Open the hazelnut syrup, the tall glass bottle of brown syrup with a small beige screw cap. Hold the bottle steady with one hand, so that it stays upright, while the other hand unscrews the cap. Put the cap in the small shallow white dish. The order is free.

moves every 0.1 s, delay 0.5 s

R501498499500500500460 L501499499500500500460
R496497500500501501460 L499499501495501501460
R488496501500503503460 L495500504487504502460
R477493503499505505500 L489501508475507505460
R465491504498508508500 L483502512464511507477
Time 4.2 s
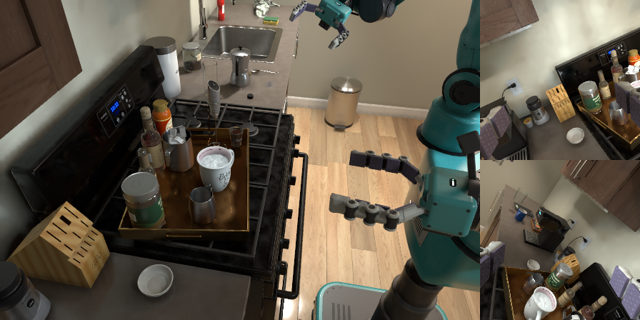C540 R548583480445511417422460547116e639521467 L538587344411512543545514588116e646521382

R456488505497510509460 L479503516455515510500
R450486506497512510469 L477502518449519512500
R446484507496514511500 L476501519446522514500
R445482507495515511500 L476500519445524516500
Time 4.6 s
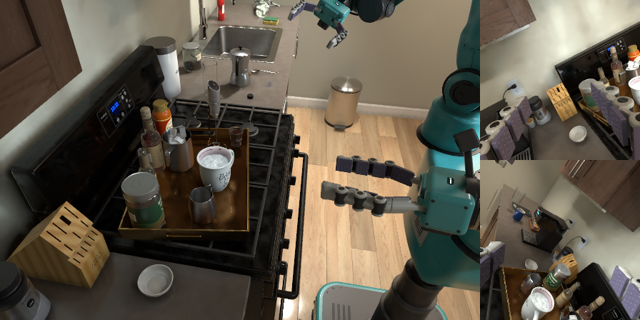C540 R544582480443509419424458549112e638521468 L536587345412515544547524585063e647522382

R444482508494516510500 L476499520445527517500
R444482508494516510500 L477498520446528518500
R444484508493517509500 L477496520447530518500
R443485508492517508500 L477496521448531518500
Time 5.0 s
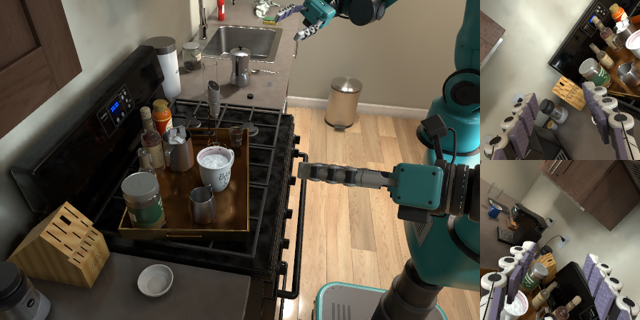C540 R532579482435502424432454557061e634522470 L530589349417528548554562557055e649522381

R443486508491518506500 L477495521450533519500
R443488509490519505500 L477495521451535519500
R443492508489520504500 L478494521452536519500
R443496507488521502500 L478493521453537519500
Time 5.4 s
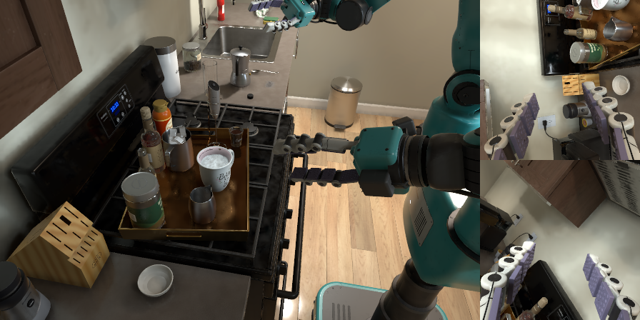C540 R513574484424490436448451570061e628524472 L522589356425544549548588495055e651522378

R443503506487521500500 L479493522454538520500
R444510504486522497500 L479493522455539520500
R447519501486521495500 L479493523456540520500
R451526497486521492500 L478493523456541519500
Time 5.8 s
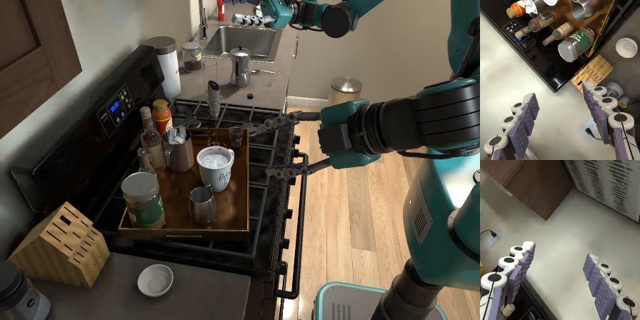C540 R493570487413478455468456584061e619527472 L513588363434559546513570430055e649521373

R456534492486519490500 L478493524457542519500
R461540489487517488500 L479493524457543519500
R467545485488515487500 L479493525458543519500
R473548483489513486500 L480494526458544519500
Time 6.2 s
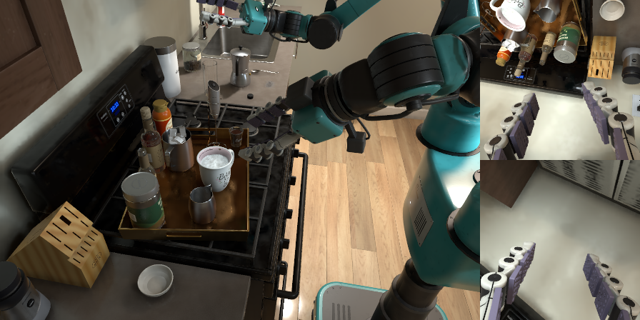C540 R474573489406474479487469594061e611530470 L506586370439568541467526409055e646520369

R478550480490511486500 L480494527459544518500
R481551479491509486500 L480495527459544518500
R484551477492508486500 L480495528460545518500
R487552475492507485500 L480496529460545518500
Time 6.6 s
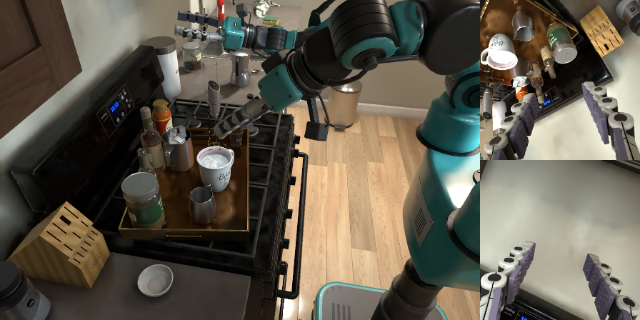C540 R460584486401483501503484599061e602534466 L498584378443574534429476434055e640519367

R489552473493506485500 L481497530460545518500
R492552471494505485500 L482497530460545517500
R494552471494505485500 L482497531460546517500
R496552471494504486500 L482497532460546517500
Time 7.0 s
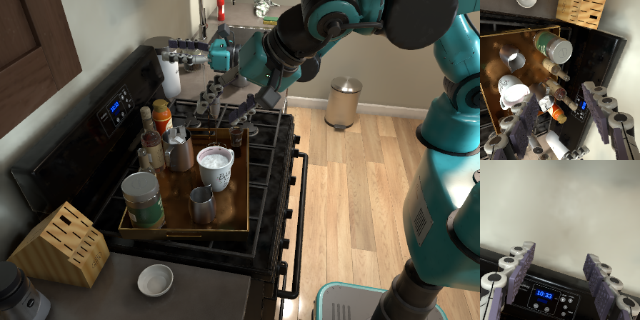C540 R454599481401497511512492599061e597538462 L492583385443577528418446483055e635519366

R498549473495503486500 L483498532462543517500
R500544475496502487500 L485498530465540516500
R501536479497502489500 L489498526471533513500
R502528483497501492500 L492498520477526510500
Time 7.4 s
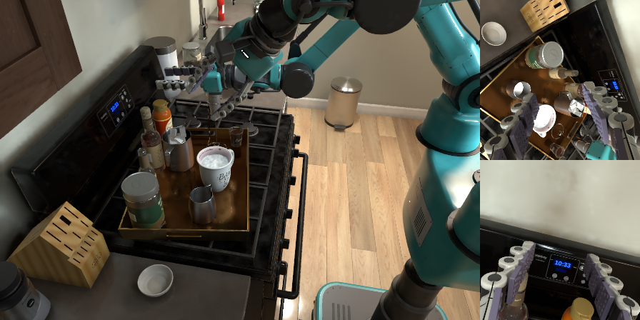C540 R450618472403515518518497598061e589544457 L485583396441578521441440555055e628519367

R502518489498501494500 L496498513485517507500
R502509493
L500498503497504502500
hold
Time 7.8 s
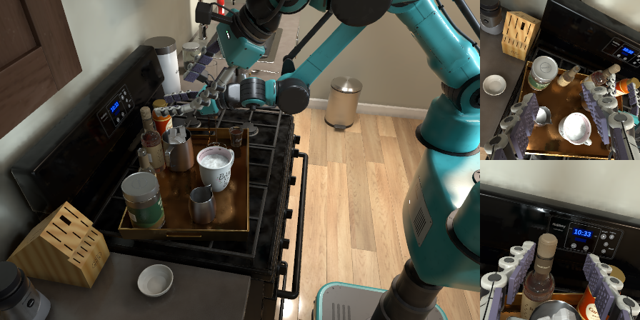C540 R449632465406528520521499598061e585548453 L479583404437576518479461590055e624520368

hold
R501498501
hold
hold
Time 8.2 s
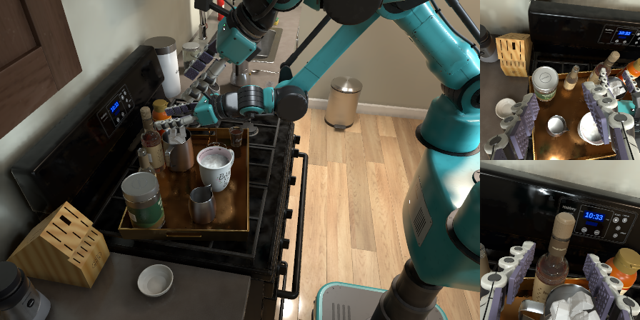C540 R449638461408534521522500598061e583550451 L477583408435574518500477597055e622520369

R502497501 L503498500
R502496501 L503497500
hold
hold
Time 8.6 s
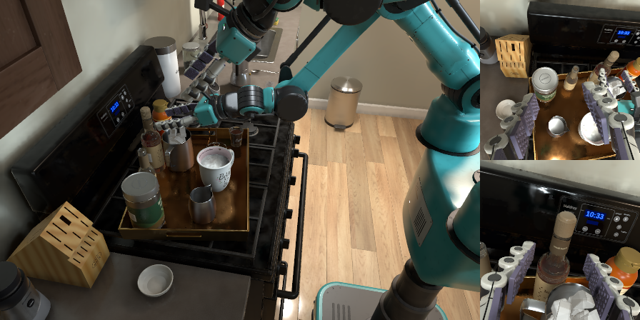C540 R449638461408535520522500598061e583550451 L477583409435574518500477597055e621520369

hold
hold
R497503501
R491508502
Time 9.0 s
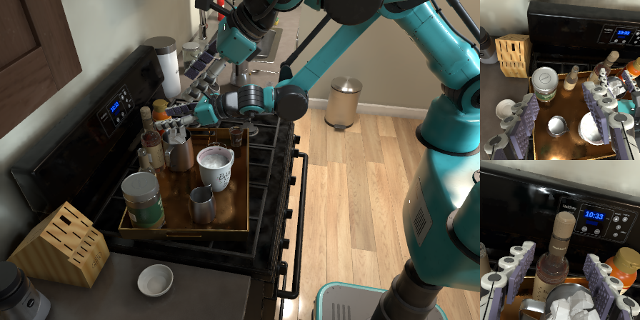C540 R450638461408535520522500598061e583550451 L478582408435574518500477597055e622520369

R482514503
R476517505
R473517505
R474515506500500501500
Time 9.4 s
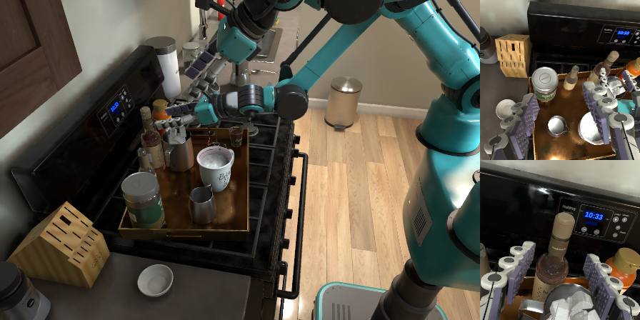C540 R449638461408535520522500598061e583550451 L478582409435574518500477597055e622520369

R477511505
R482507504
R487504503
R492502502
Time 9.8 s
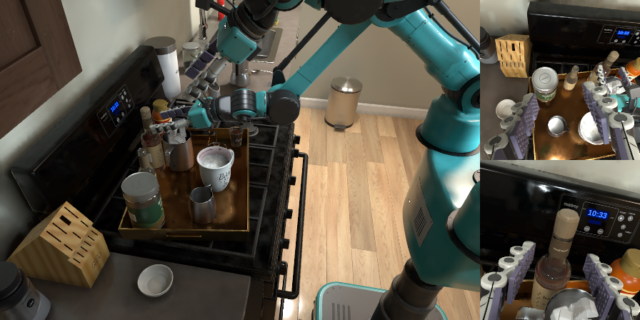C540 R444642462408534521522500598061e580555451 L478582409435574518500477597055e622520369

R496500501
hold
hold
hold
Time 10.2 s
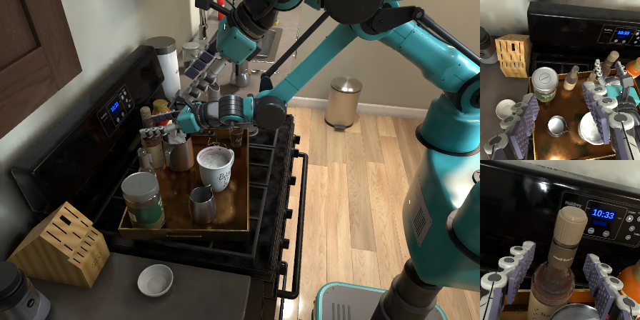C540 R436647464408534521522500598061e574563452 L478582409435574518500477597055e622520369

hold
hold
hold
hold
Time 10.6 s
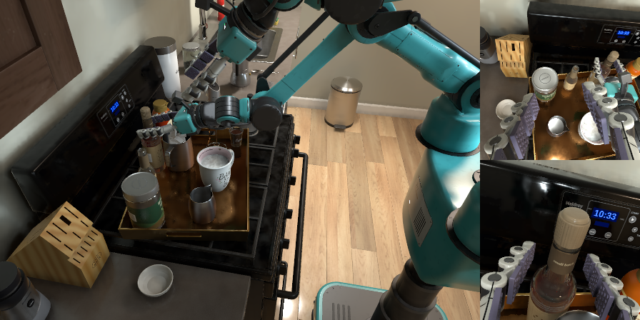C540 R434647464408534521522500598061e573564452 L478582409435574518500477597055e622520369

hold
R501498499500500500460
R501498499500500500460
R501498499500500500460
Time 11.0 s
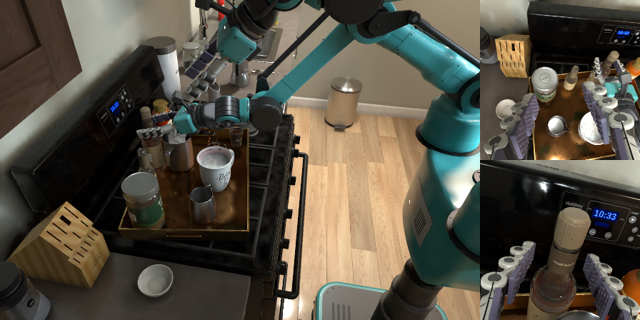C540 R434647464408534521522500598061e573564452 L478582409435574518500477597055e622520369

hold
R501499500500500500460
R501499500500500500473
hold
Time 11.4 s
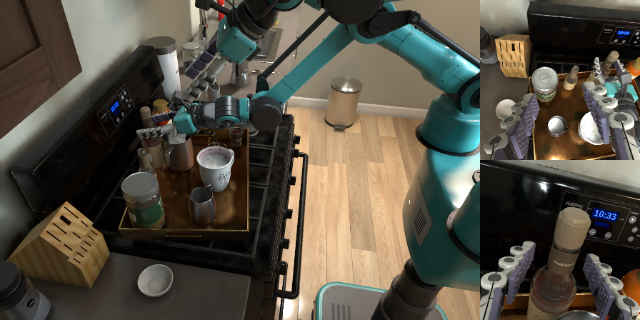C540 R434647464408534521522500598061e573564452 L478582409435574518500477597055e622520369

hold
R501496500
R501492498
R502483496
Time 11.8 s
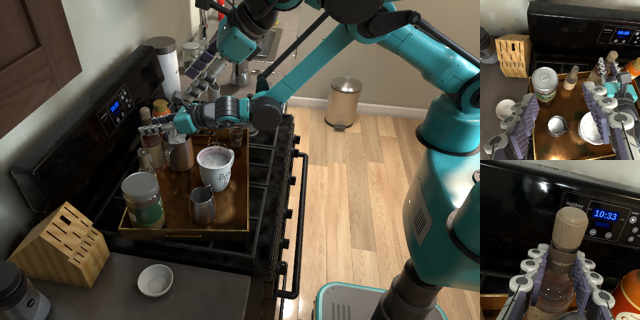C540 R434647464408534520522500598028e573564452 L478582409435574518500477597055e622520369

R502473494
R504461492 L504497500
R504451491
R504444490
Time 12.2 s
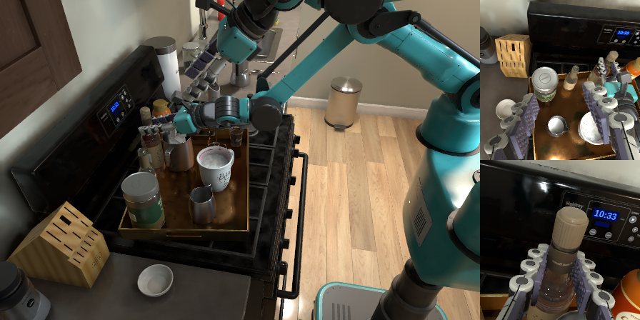C540 R434647464408534521522500598028e573564452 L478582409435574518500477597055e622520369

R505439490
R510438490
R517439489
R528446486
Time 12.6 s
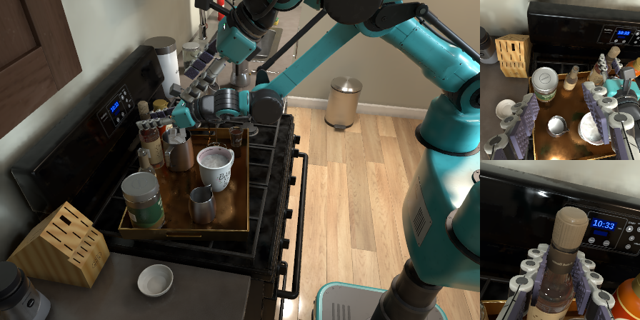C540 R434638462408535521522500598028e577558451 L478582409435574518500477597055e622520369

R539457482
R549470479 L502497501499500499500
R555481478 L503497504498501497500
R558490478 L504496508497502495500
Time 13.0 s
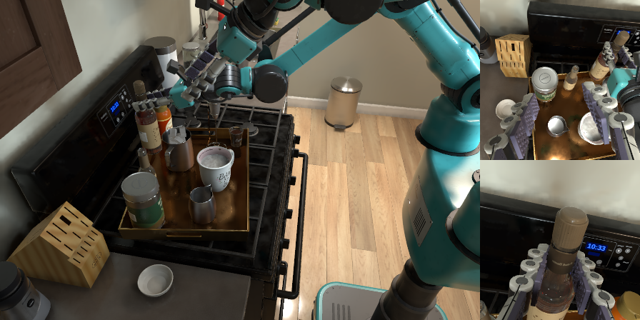C540 R437619458409535521522500598028e586547450 L478582409435574518500477597055e622520369

R559495478 L506495513497503492500
R560499478 L508494518496504489500
R560501477 L510493522494505485500
R557502478 L511493526493506482500
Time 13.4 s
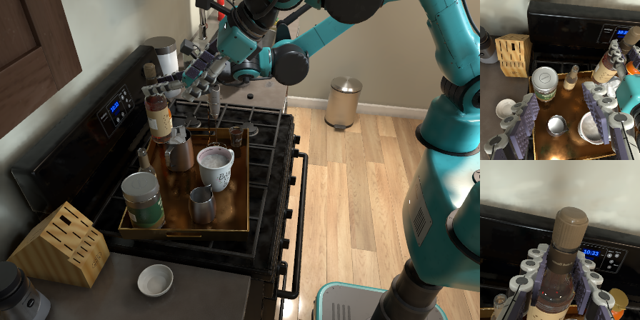C540 R450608452408534520522500598028e599536448 L478582409436575518500477597055e622520369

R552502480 L511494528492506481500
R543502484 L512495529492506480500
R533502488 L512496529492507480500
R522501493 L512497529493507480500
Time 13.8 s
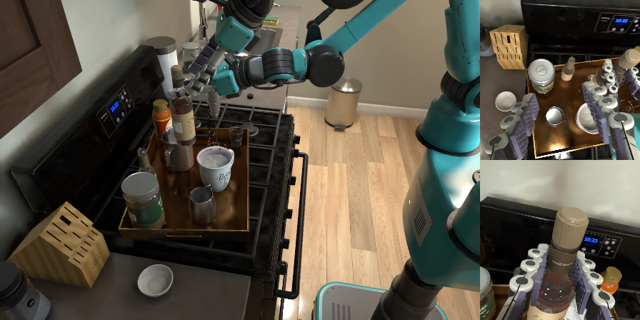C540 R466608446408534521522500598028e608530447 L479581413443581517501481598055e619521370

L512498529493507481500
R506498498 L512499529494506483500
L512500529495504487500
L512500527497503492500
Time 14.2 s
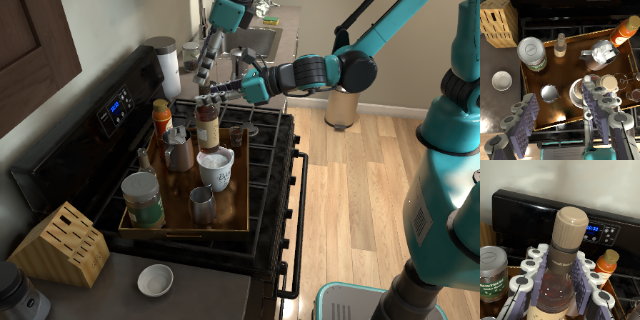C540 R482609440408534521522500598028e617526446 L482580421462592513505488599055e609523375

L510500522
L508500516
hold
hold
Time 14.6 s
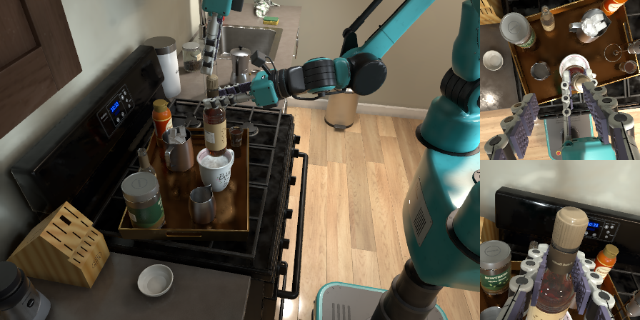C540 R485610439408534521522500598028e620525446 L485580431483598507510494599055e596529382

hold
L502498500
hold
hold
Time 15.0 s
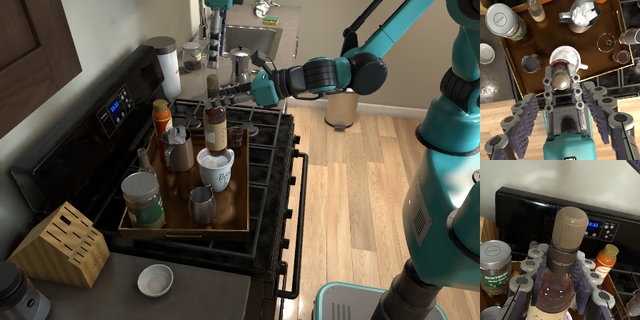C540 R486609439408534521522500598028e620525446 L488580438488599506512496599055e591533387

hold
hold
R502498499 L502498499
hold
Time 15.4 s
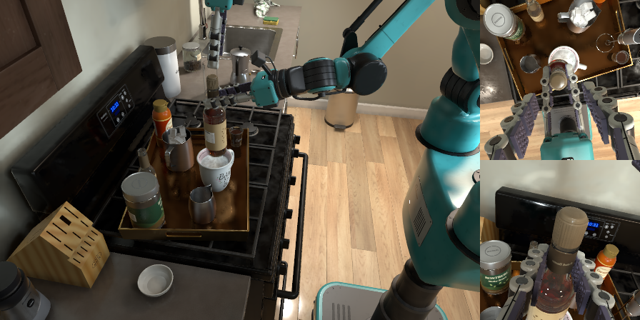C540 R485610439408534521522500598028e620525446 L488580438488599506512496599055e591533387

hold
hold
L499506500498500497500
L495515501497499494500
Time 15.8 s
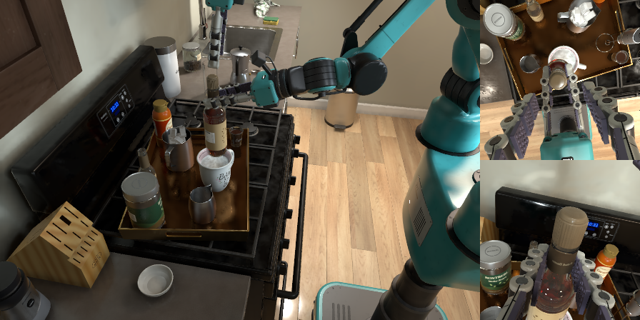C540 R485610439408534521522500598028e620525446 L488580438488599506512496599055e591533387

L493526502496499491500
L493532502495499490500
R501497500 L496531501496500492500
L499526500497500495500
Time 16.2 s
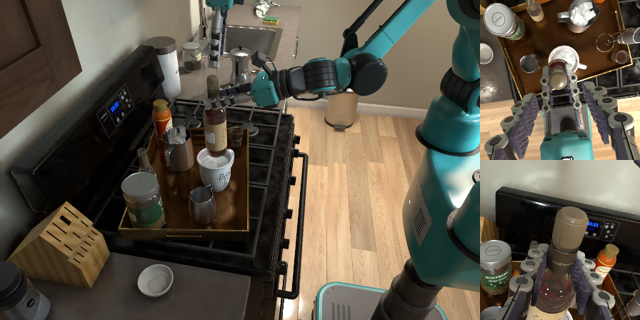C540 R486610439408534521522500598028e620525445 L488580438488599506512496599055e591533387

L501518499
L502511499
L502506499
hold
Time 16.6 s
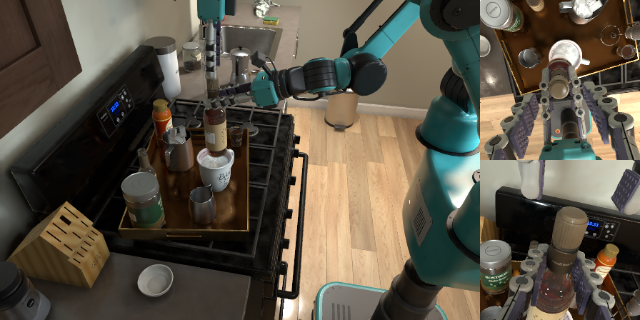C540 R485610439408534521522500598028e620525446 L485590439498600501510499599055e583540391

L501500500
hold
hold
hold
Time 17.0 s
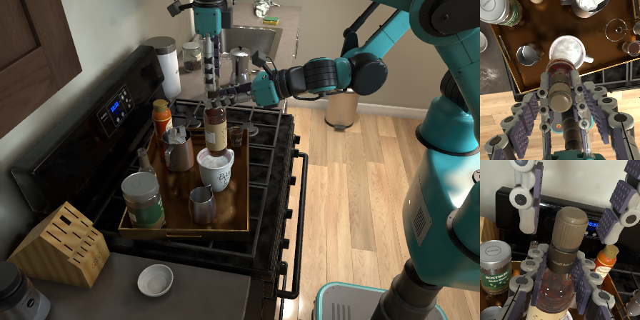C540 R486610439408534521522500598028e620525446 L485595439500600500511500599055e582541392

L502498500500500500460
L502498500500500500460
L502498500500500500460
L502498499500500500463
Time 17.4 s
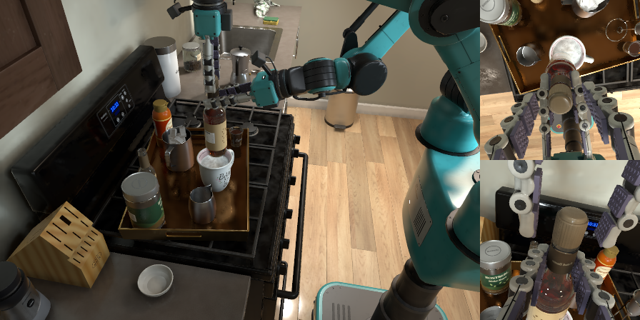C540 R486610439408534521522500598028e620525446 L485596439500600500511500599055e582541392

hold
hold
L502498499500494500500
L501498500500482500500
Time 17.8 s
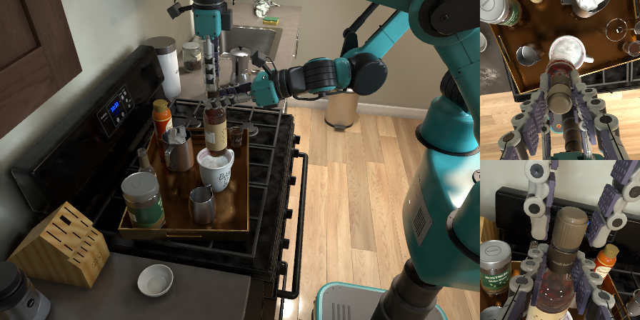C540 R486610439408534521522500598028e620525446 L485596439500600500511500599026e582541392

L501498500500465500500
L501498500500447500500
L501498500500435501500
L502498499500427501500
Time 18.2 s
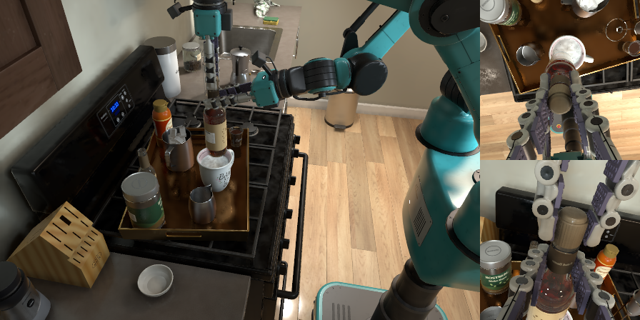C540 R486610439408534521522500598028e620525446 L485596439500600500510500599026e582541392

R503497499499502500500 L502497499500424501500
L502497499500424501500
L501498499500424501500
L501498500500424501500
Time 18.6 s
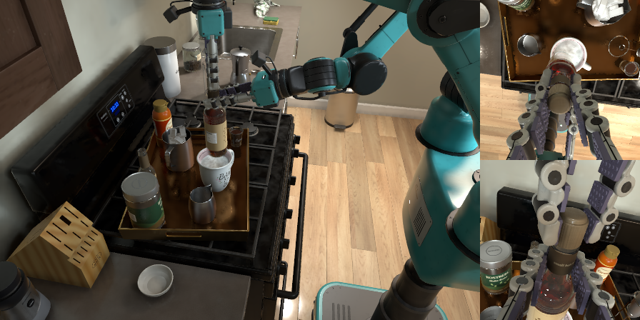C540 R485610439408534519521500598027e620525446 L485596439501600499474501596026e581541392

R502497500500500500500 L501498500500424501500
L501497500500424501500
R502497500 L501497499499424501500
L502497499499424501500
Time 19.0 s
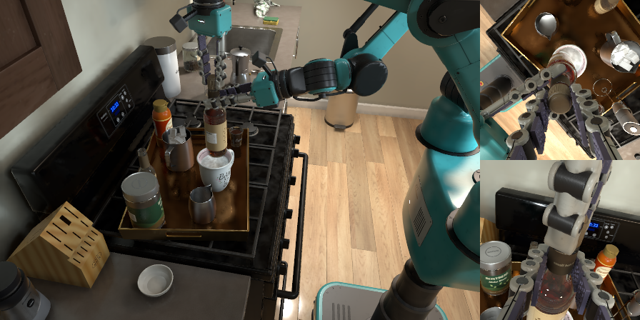C540 R486610439408534521522500598027e620525445 L485595439501600500412501547026e581541392

L501498499499424501500
L502498500499424501500
L501498500499424500500
L502497500499424500500
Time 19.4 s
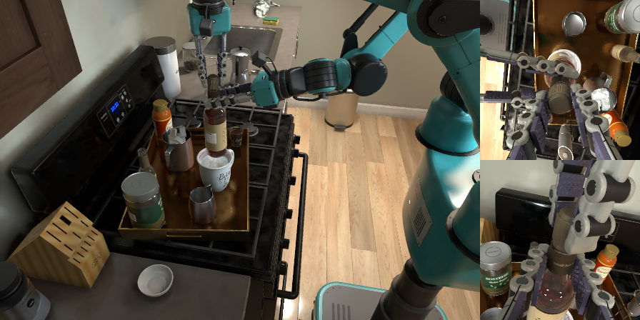C540 R486610439408534521522501598027e620525445 L485595439501600500406501467026e581541392

L502497499499424500500
L502497499499424500500
L502497499499424500500
L502497500499424500500
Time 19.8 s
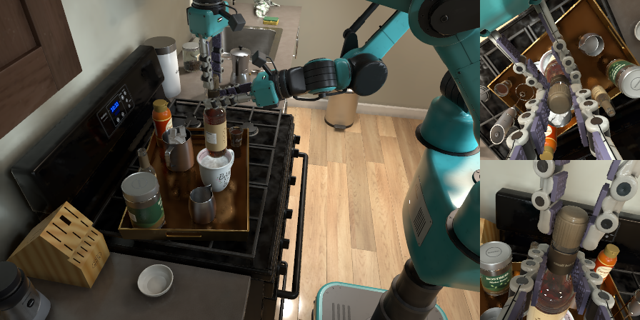C540 R486610439408534521522501598027e620525445 L485595439501600501470501405026e581541392

L501498500499424500500
L501498500499424500500
L501497500500424500500
L502497500500424500500
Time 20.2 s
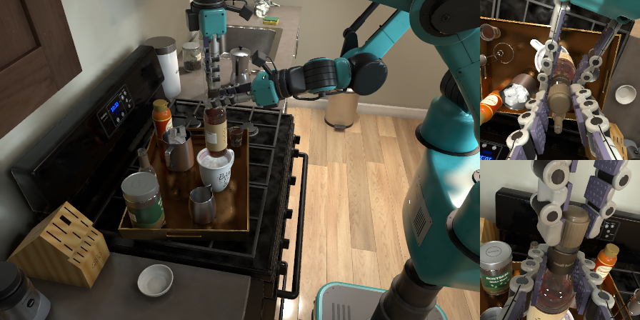C540 R486610439408534521522501598027e620525446 L485595439500600501550501414026e582541391

L502497500500424500500
L502497500500424500500
L502498500500432500500
L501498500500447500500
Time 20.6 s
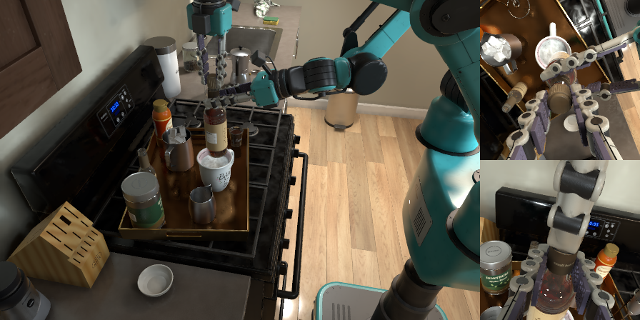C540 R486610439408534521522501597027e620525446 L485595439500600500595500468026e582541391

L502496500500465500500
L502493499
L502487499
L502481499
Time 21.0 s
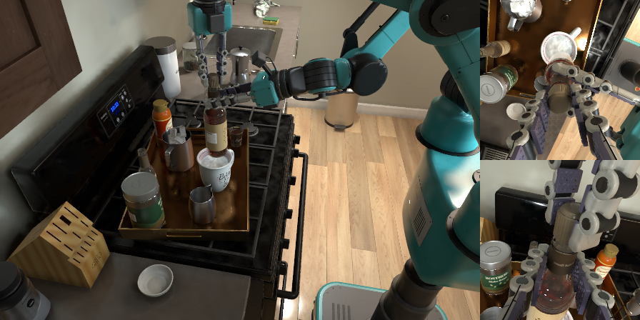C540 R486610439408534521522500597027e620525445 L485595439500600500583500556026e582541392

L502477499
L503476499
L504479499
L505484498
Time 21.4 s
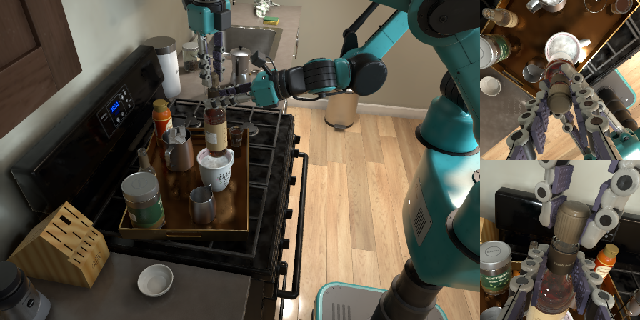C540 R486610439408534521522500597027e620525445 L485593439500600500562500578026e581541392

L505489498
hold
hold
hold
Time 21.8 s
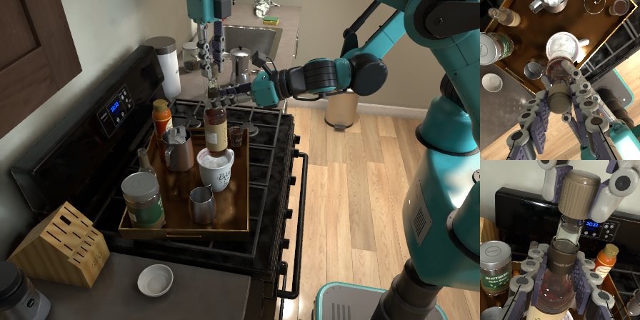C540 R486610439408534521522500597027e620525445 L485587438500600500562500579026e580542392

hold
L499497495501499503500
L497495490503498507500
L493494481506496511500
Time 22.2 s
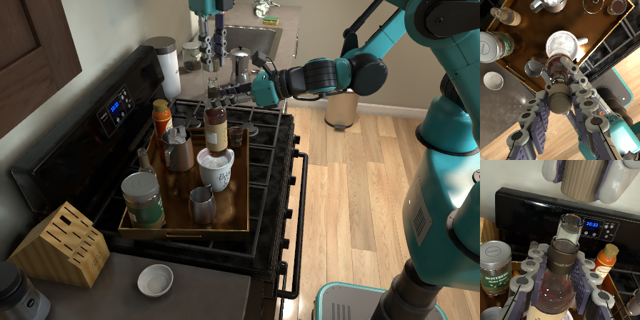C540 R486610439408534521522500597027e620525445 L486584438500600500562500579026e580542392

R502497500 L489494473507495515500
R497496501 L485499464508493518500
R490496504 L482505458508492520500
R478495509 L479515453508490521500
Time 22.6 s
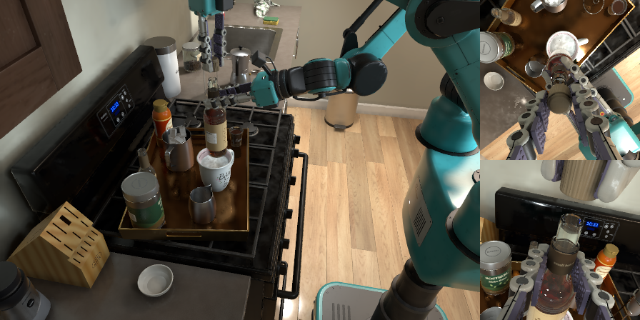C540 R485610439408534521522500597027e620525445 L485584437498600501561501579026e582540391

R468495513 L477524449507490520500
R457494517 L477533448506490518500
R450494521 L478539449505490515500
R445494523 L480544452503491512500
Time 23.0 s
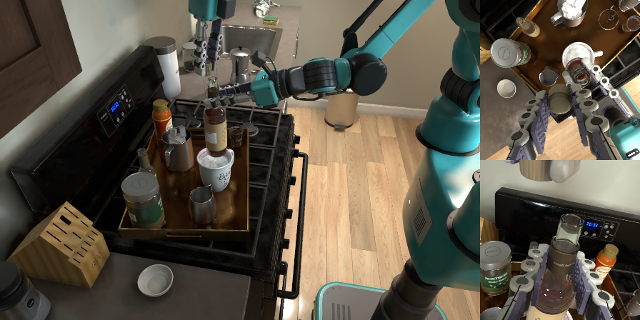C540 R484609439408534521522500597027e619525445 L481584427480598508555504583026e593531382

R443495524 L481548455502491510500
R442496525 L483551457501492508500
R443500524 L484553459501492506500
R445507524 L485555461500493504500
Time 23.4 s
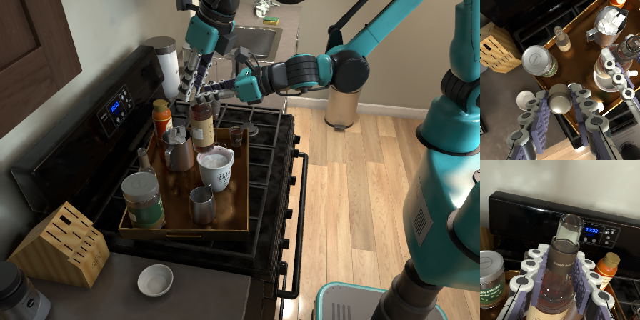C540 R472609444408534521522500597027e612528446 L473593411460591512545508589026e602525375

R448517521 L486556463500493503500
R458530518 L487558466500494502500
R468543514 L488559467500494501500
R482553509 L488560469500494500500
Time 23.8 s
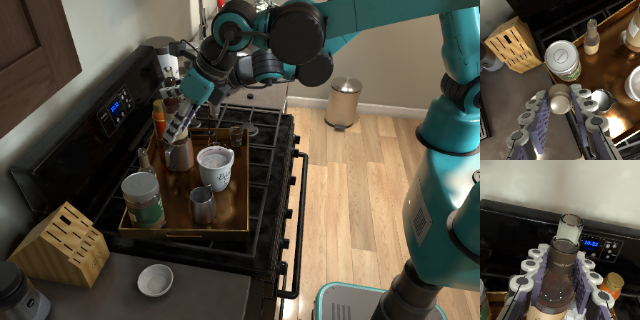C540 R455608450408534521522500597027e604533447 L468608399451586510537510593026e601526373

R491557505 L489560470499495499500
R497555502 L490561472499495498500
R500549501 L491562473499495497500
R502540500 L492564475500495497500
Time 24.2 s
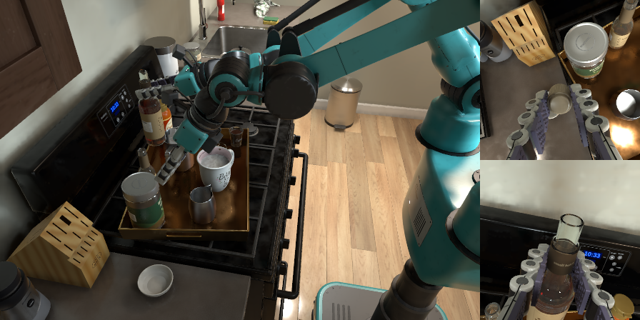C540 R438617457408534521522500597027e588545450 L462629386447584507529511595026e591530371

R503532500 L492564477500496496500
R503524500500499500500 L494560481500497496500
R502517500 L495553484500497496500
R502511500 L497542488500498497500
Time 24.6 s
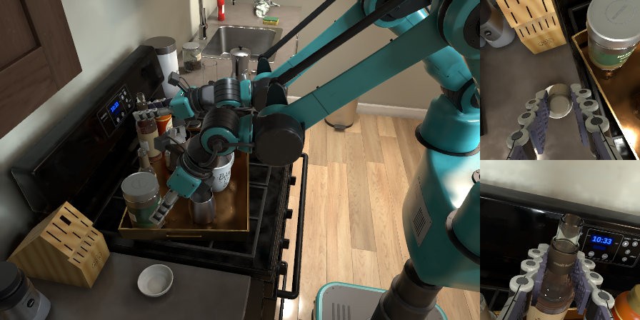C540 R434635458408533521522500598027e578556450 L458649377447585503523511597026e578539369

R502506501 L498531492499499497500
L500518495499499498500
hold
hold
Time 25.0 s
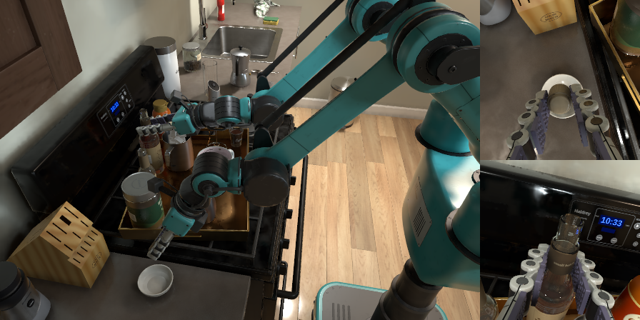C540 R435645458408534520522500598027e574562450 L455669370451587501520510598026e566550367

L501499501500500500500
hold
hold
R501500500501500499533 L499501501500500499500
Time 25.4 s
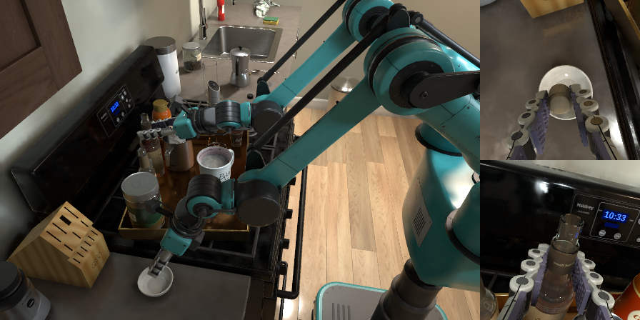C540 R435647458408533520521500598027e574564450 L455678367453588500519510598026e562556367

L497505501500500497500
L495511501500500496500
R502498500 L494516501500500494500
R506495499 L495521501500501494500
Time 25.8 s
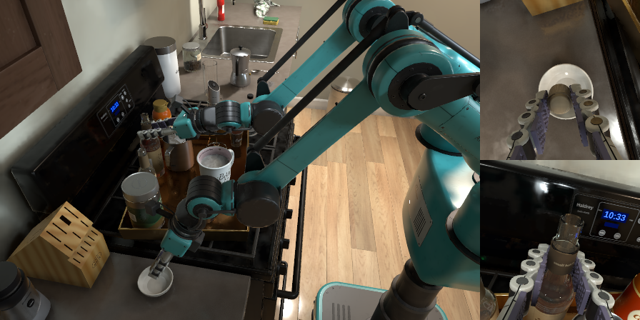C540 R435647458408533520521501598027e574564450 L455678367453588500519510598026e561557367

R513490498 L497524501500501493500
R521486496 L499523501
R529481494 L500519501500500497500
R537477492 L500514501
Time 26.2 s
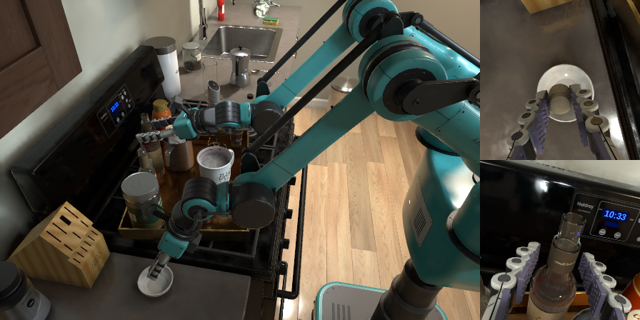C540 R435648458408534520521500598060e573564450 L453680368456590500519509598026e560559367

R544472491499501499500 L501509501
R549468491499501496500 L501506501
R550464492498501492500
R547464492497501488500 L501501500
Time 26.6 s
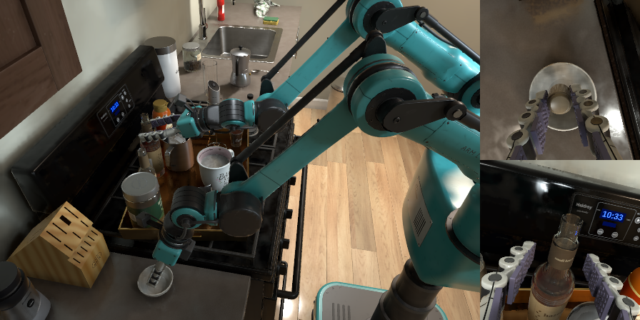C540 R438645457408534520521499598060e575561449 L452688368462592501520508598026e556565367

R541466492497500486500
R532472492497499487500
R524479494498499489500
R514487496
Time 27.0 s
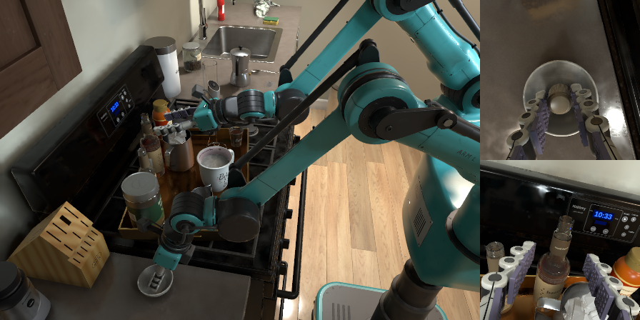C540 R454635454410537521522500598060e587546448 L452692368462593501520507598026e554569367

R507493498499500497500
hold
hold
hold
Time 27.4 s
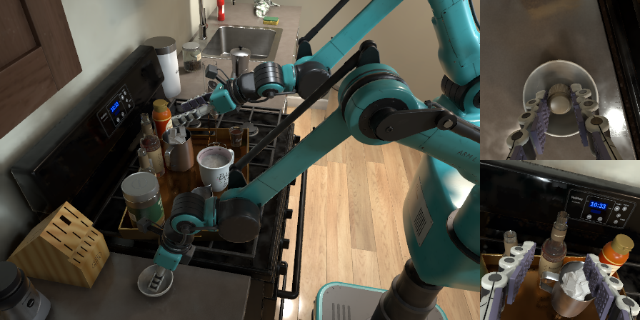C540 R465626452416550519522499598060e601534448 L452692368462593501520507598026e554570367

hold
hold
R501499502
hold
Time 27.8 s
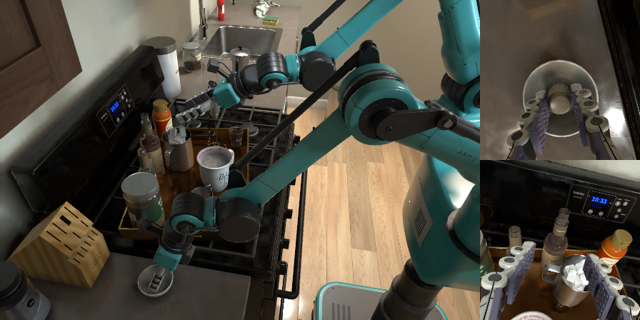C540 R467625451417553519522500598060e603533448 L452692368462593501520507598026e554569367

hold
R500498501
hold
hold
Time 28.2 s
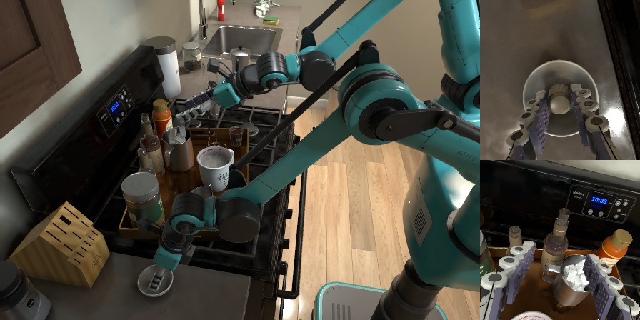C540 R467625451417553519522500598060e603533448 L452692368462593501520507598026e554569367

hold
L501500500500500500510
L501500500500500500508
hold
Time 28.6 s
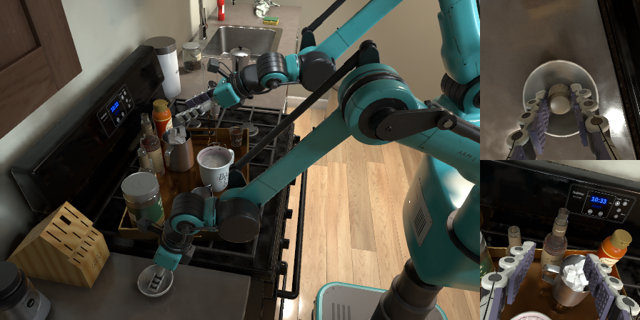C540 R466625452417553519522500598060e603533449 L452692368462593501520507598026e554569367

hold
L501498501
hold
L502495501
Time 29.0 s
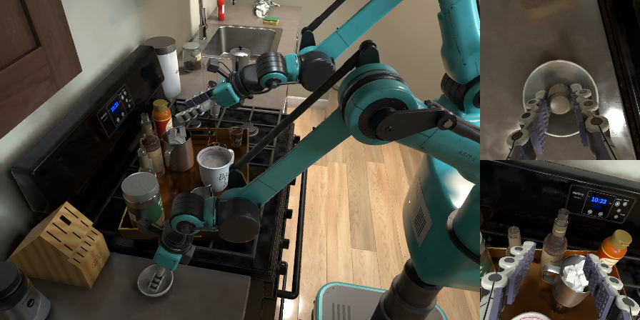C540 R466625452417553519522500598060e603533449 L452692368462593501520507598026e554569367

L503491501500500501500
L505484500500500502500
L509475500500500503500
L513465500500500505500
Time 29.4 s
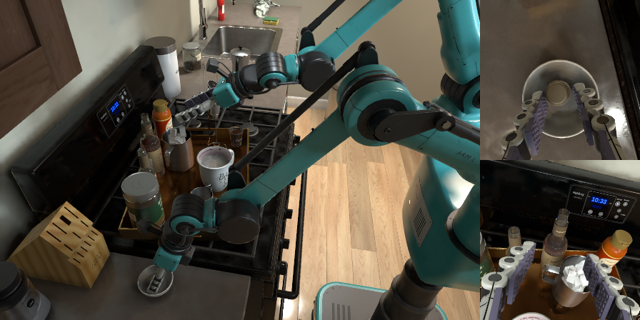C540 R466625451417553519522500598060e603533449 L452693368462593501520507598034e554570367

L518456500500500506500
L521452500500500507500
L522453500500500506500
L520460500
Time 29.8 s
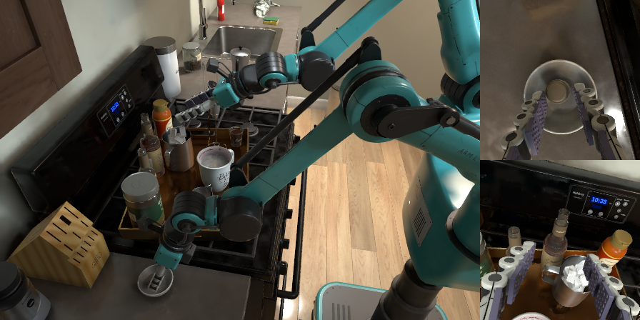C540 R466625451417553519522500598060e603533449 L452690368461592501520507598034e554568367

L517469501
L512479501500500501500
L507488501
hold
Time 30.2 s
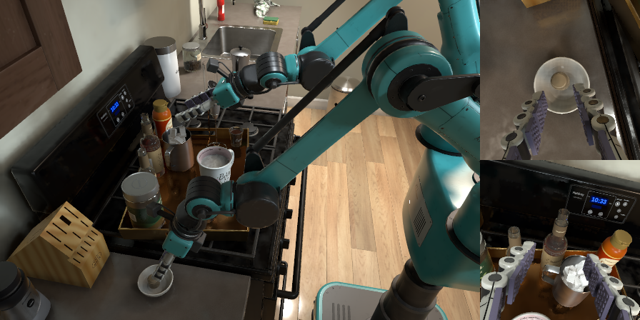C540 R466625452417553519522500598060e603533449 L458675368455589501520509598034e564554367

hold
hold
hold
hold
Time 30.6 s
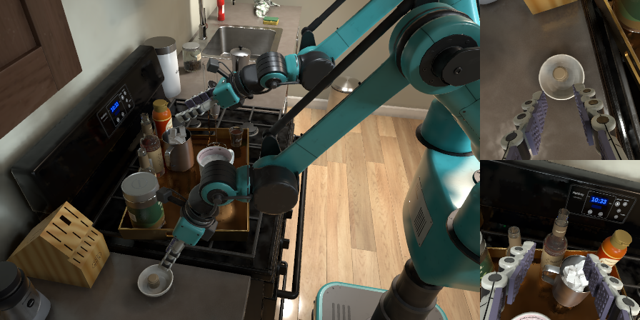C540 R466625452417553519522500598060e603533449 L462668368453588501519509598034e569547367

L501498501
L500498501
hold
hold
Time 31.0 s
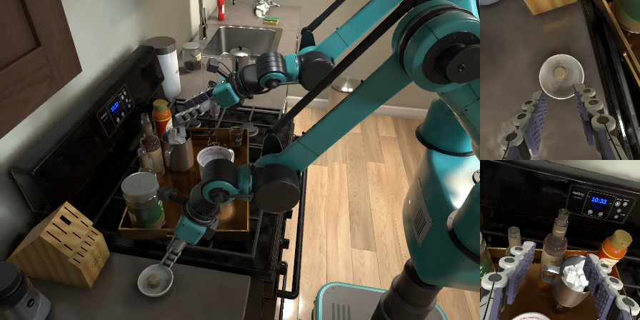C540 R466625452417553519522500598060e603533449 L463668368453588501519509598034e570547367

hold
hold
hold
hold
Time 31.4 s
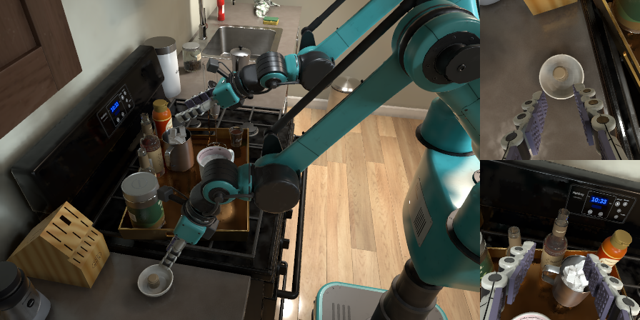C540 R466625452417553519522500598060e603533449 L462667368453588501519509598034e570547367

hold
hold
hold
hold
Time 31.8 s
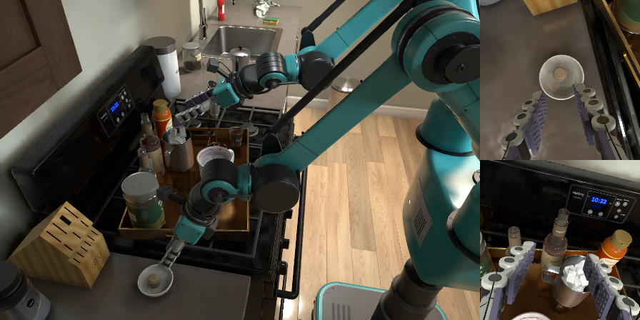C540 R466625452417553519522500598060e603533449 L462667368453588501519509598034e569547367

hold
hold
hold
hold
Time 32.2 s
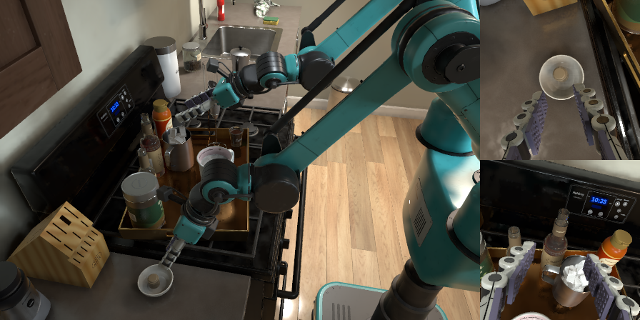C540 R466625452417553519522500598060e603533449 L462667368453588501519509598034e569547367

hold
hold
hold
hold
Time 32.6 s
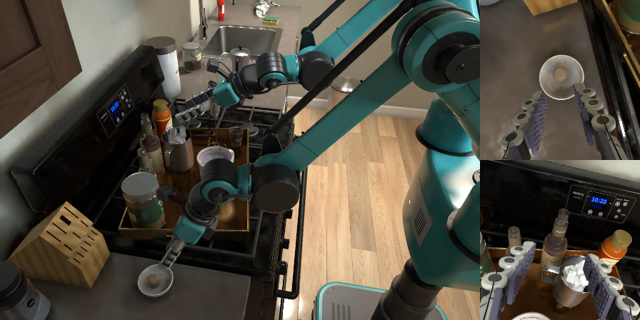C540 R466625452417553519522500598060e603533449 L462667368453588501519509598034e569547367

hold
hold
hold
hold
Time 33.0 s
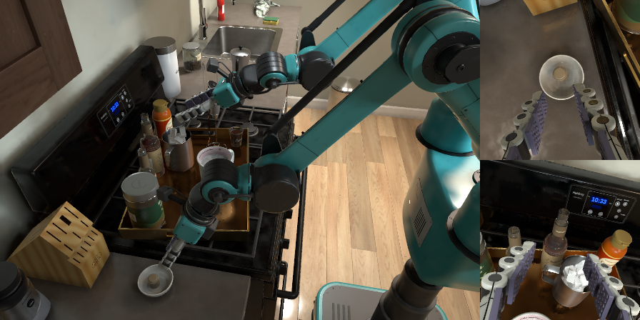C540 R466625452417553519522500598060e603533449 L462667368453588501519509598034e569547367

done
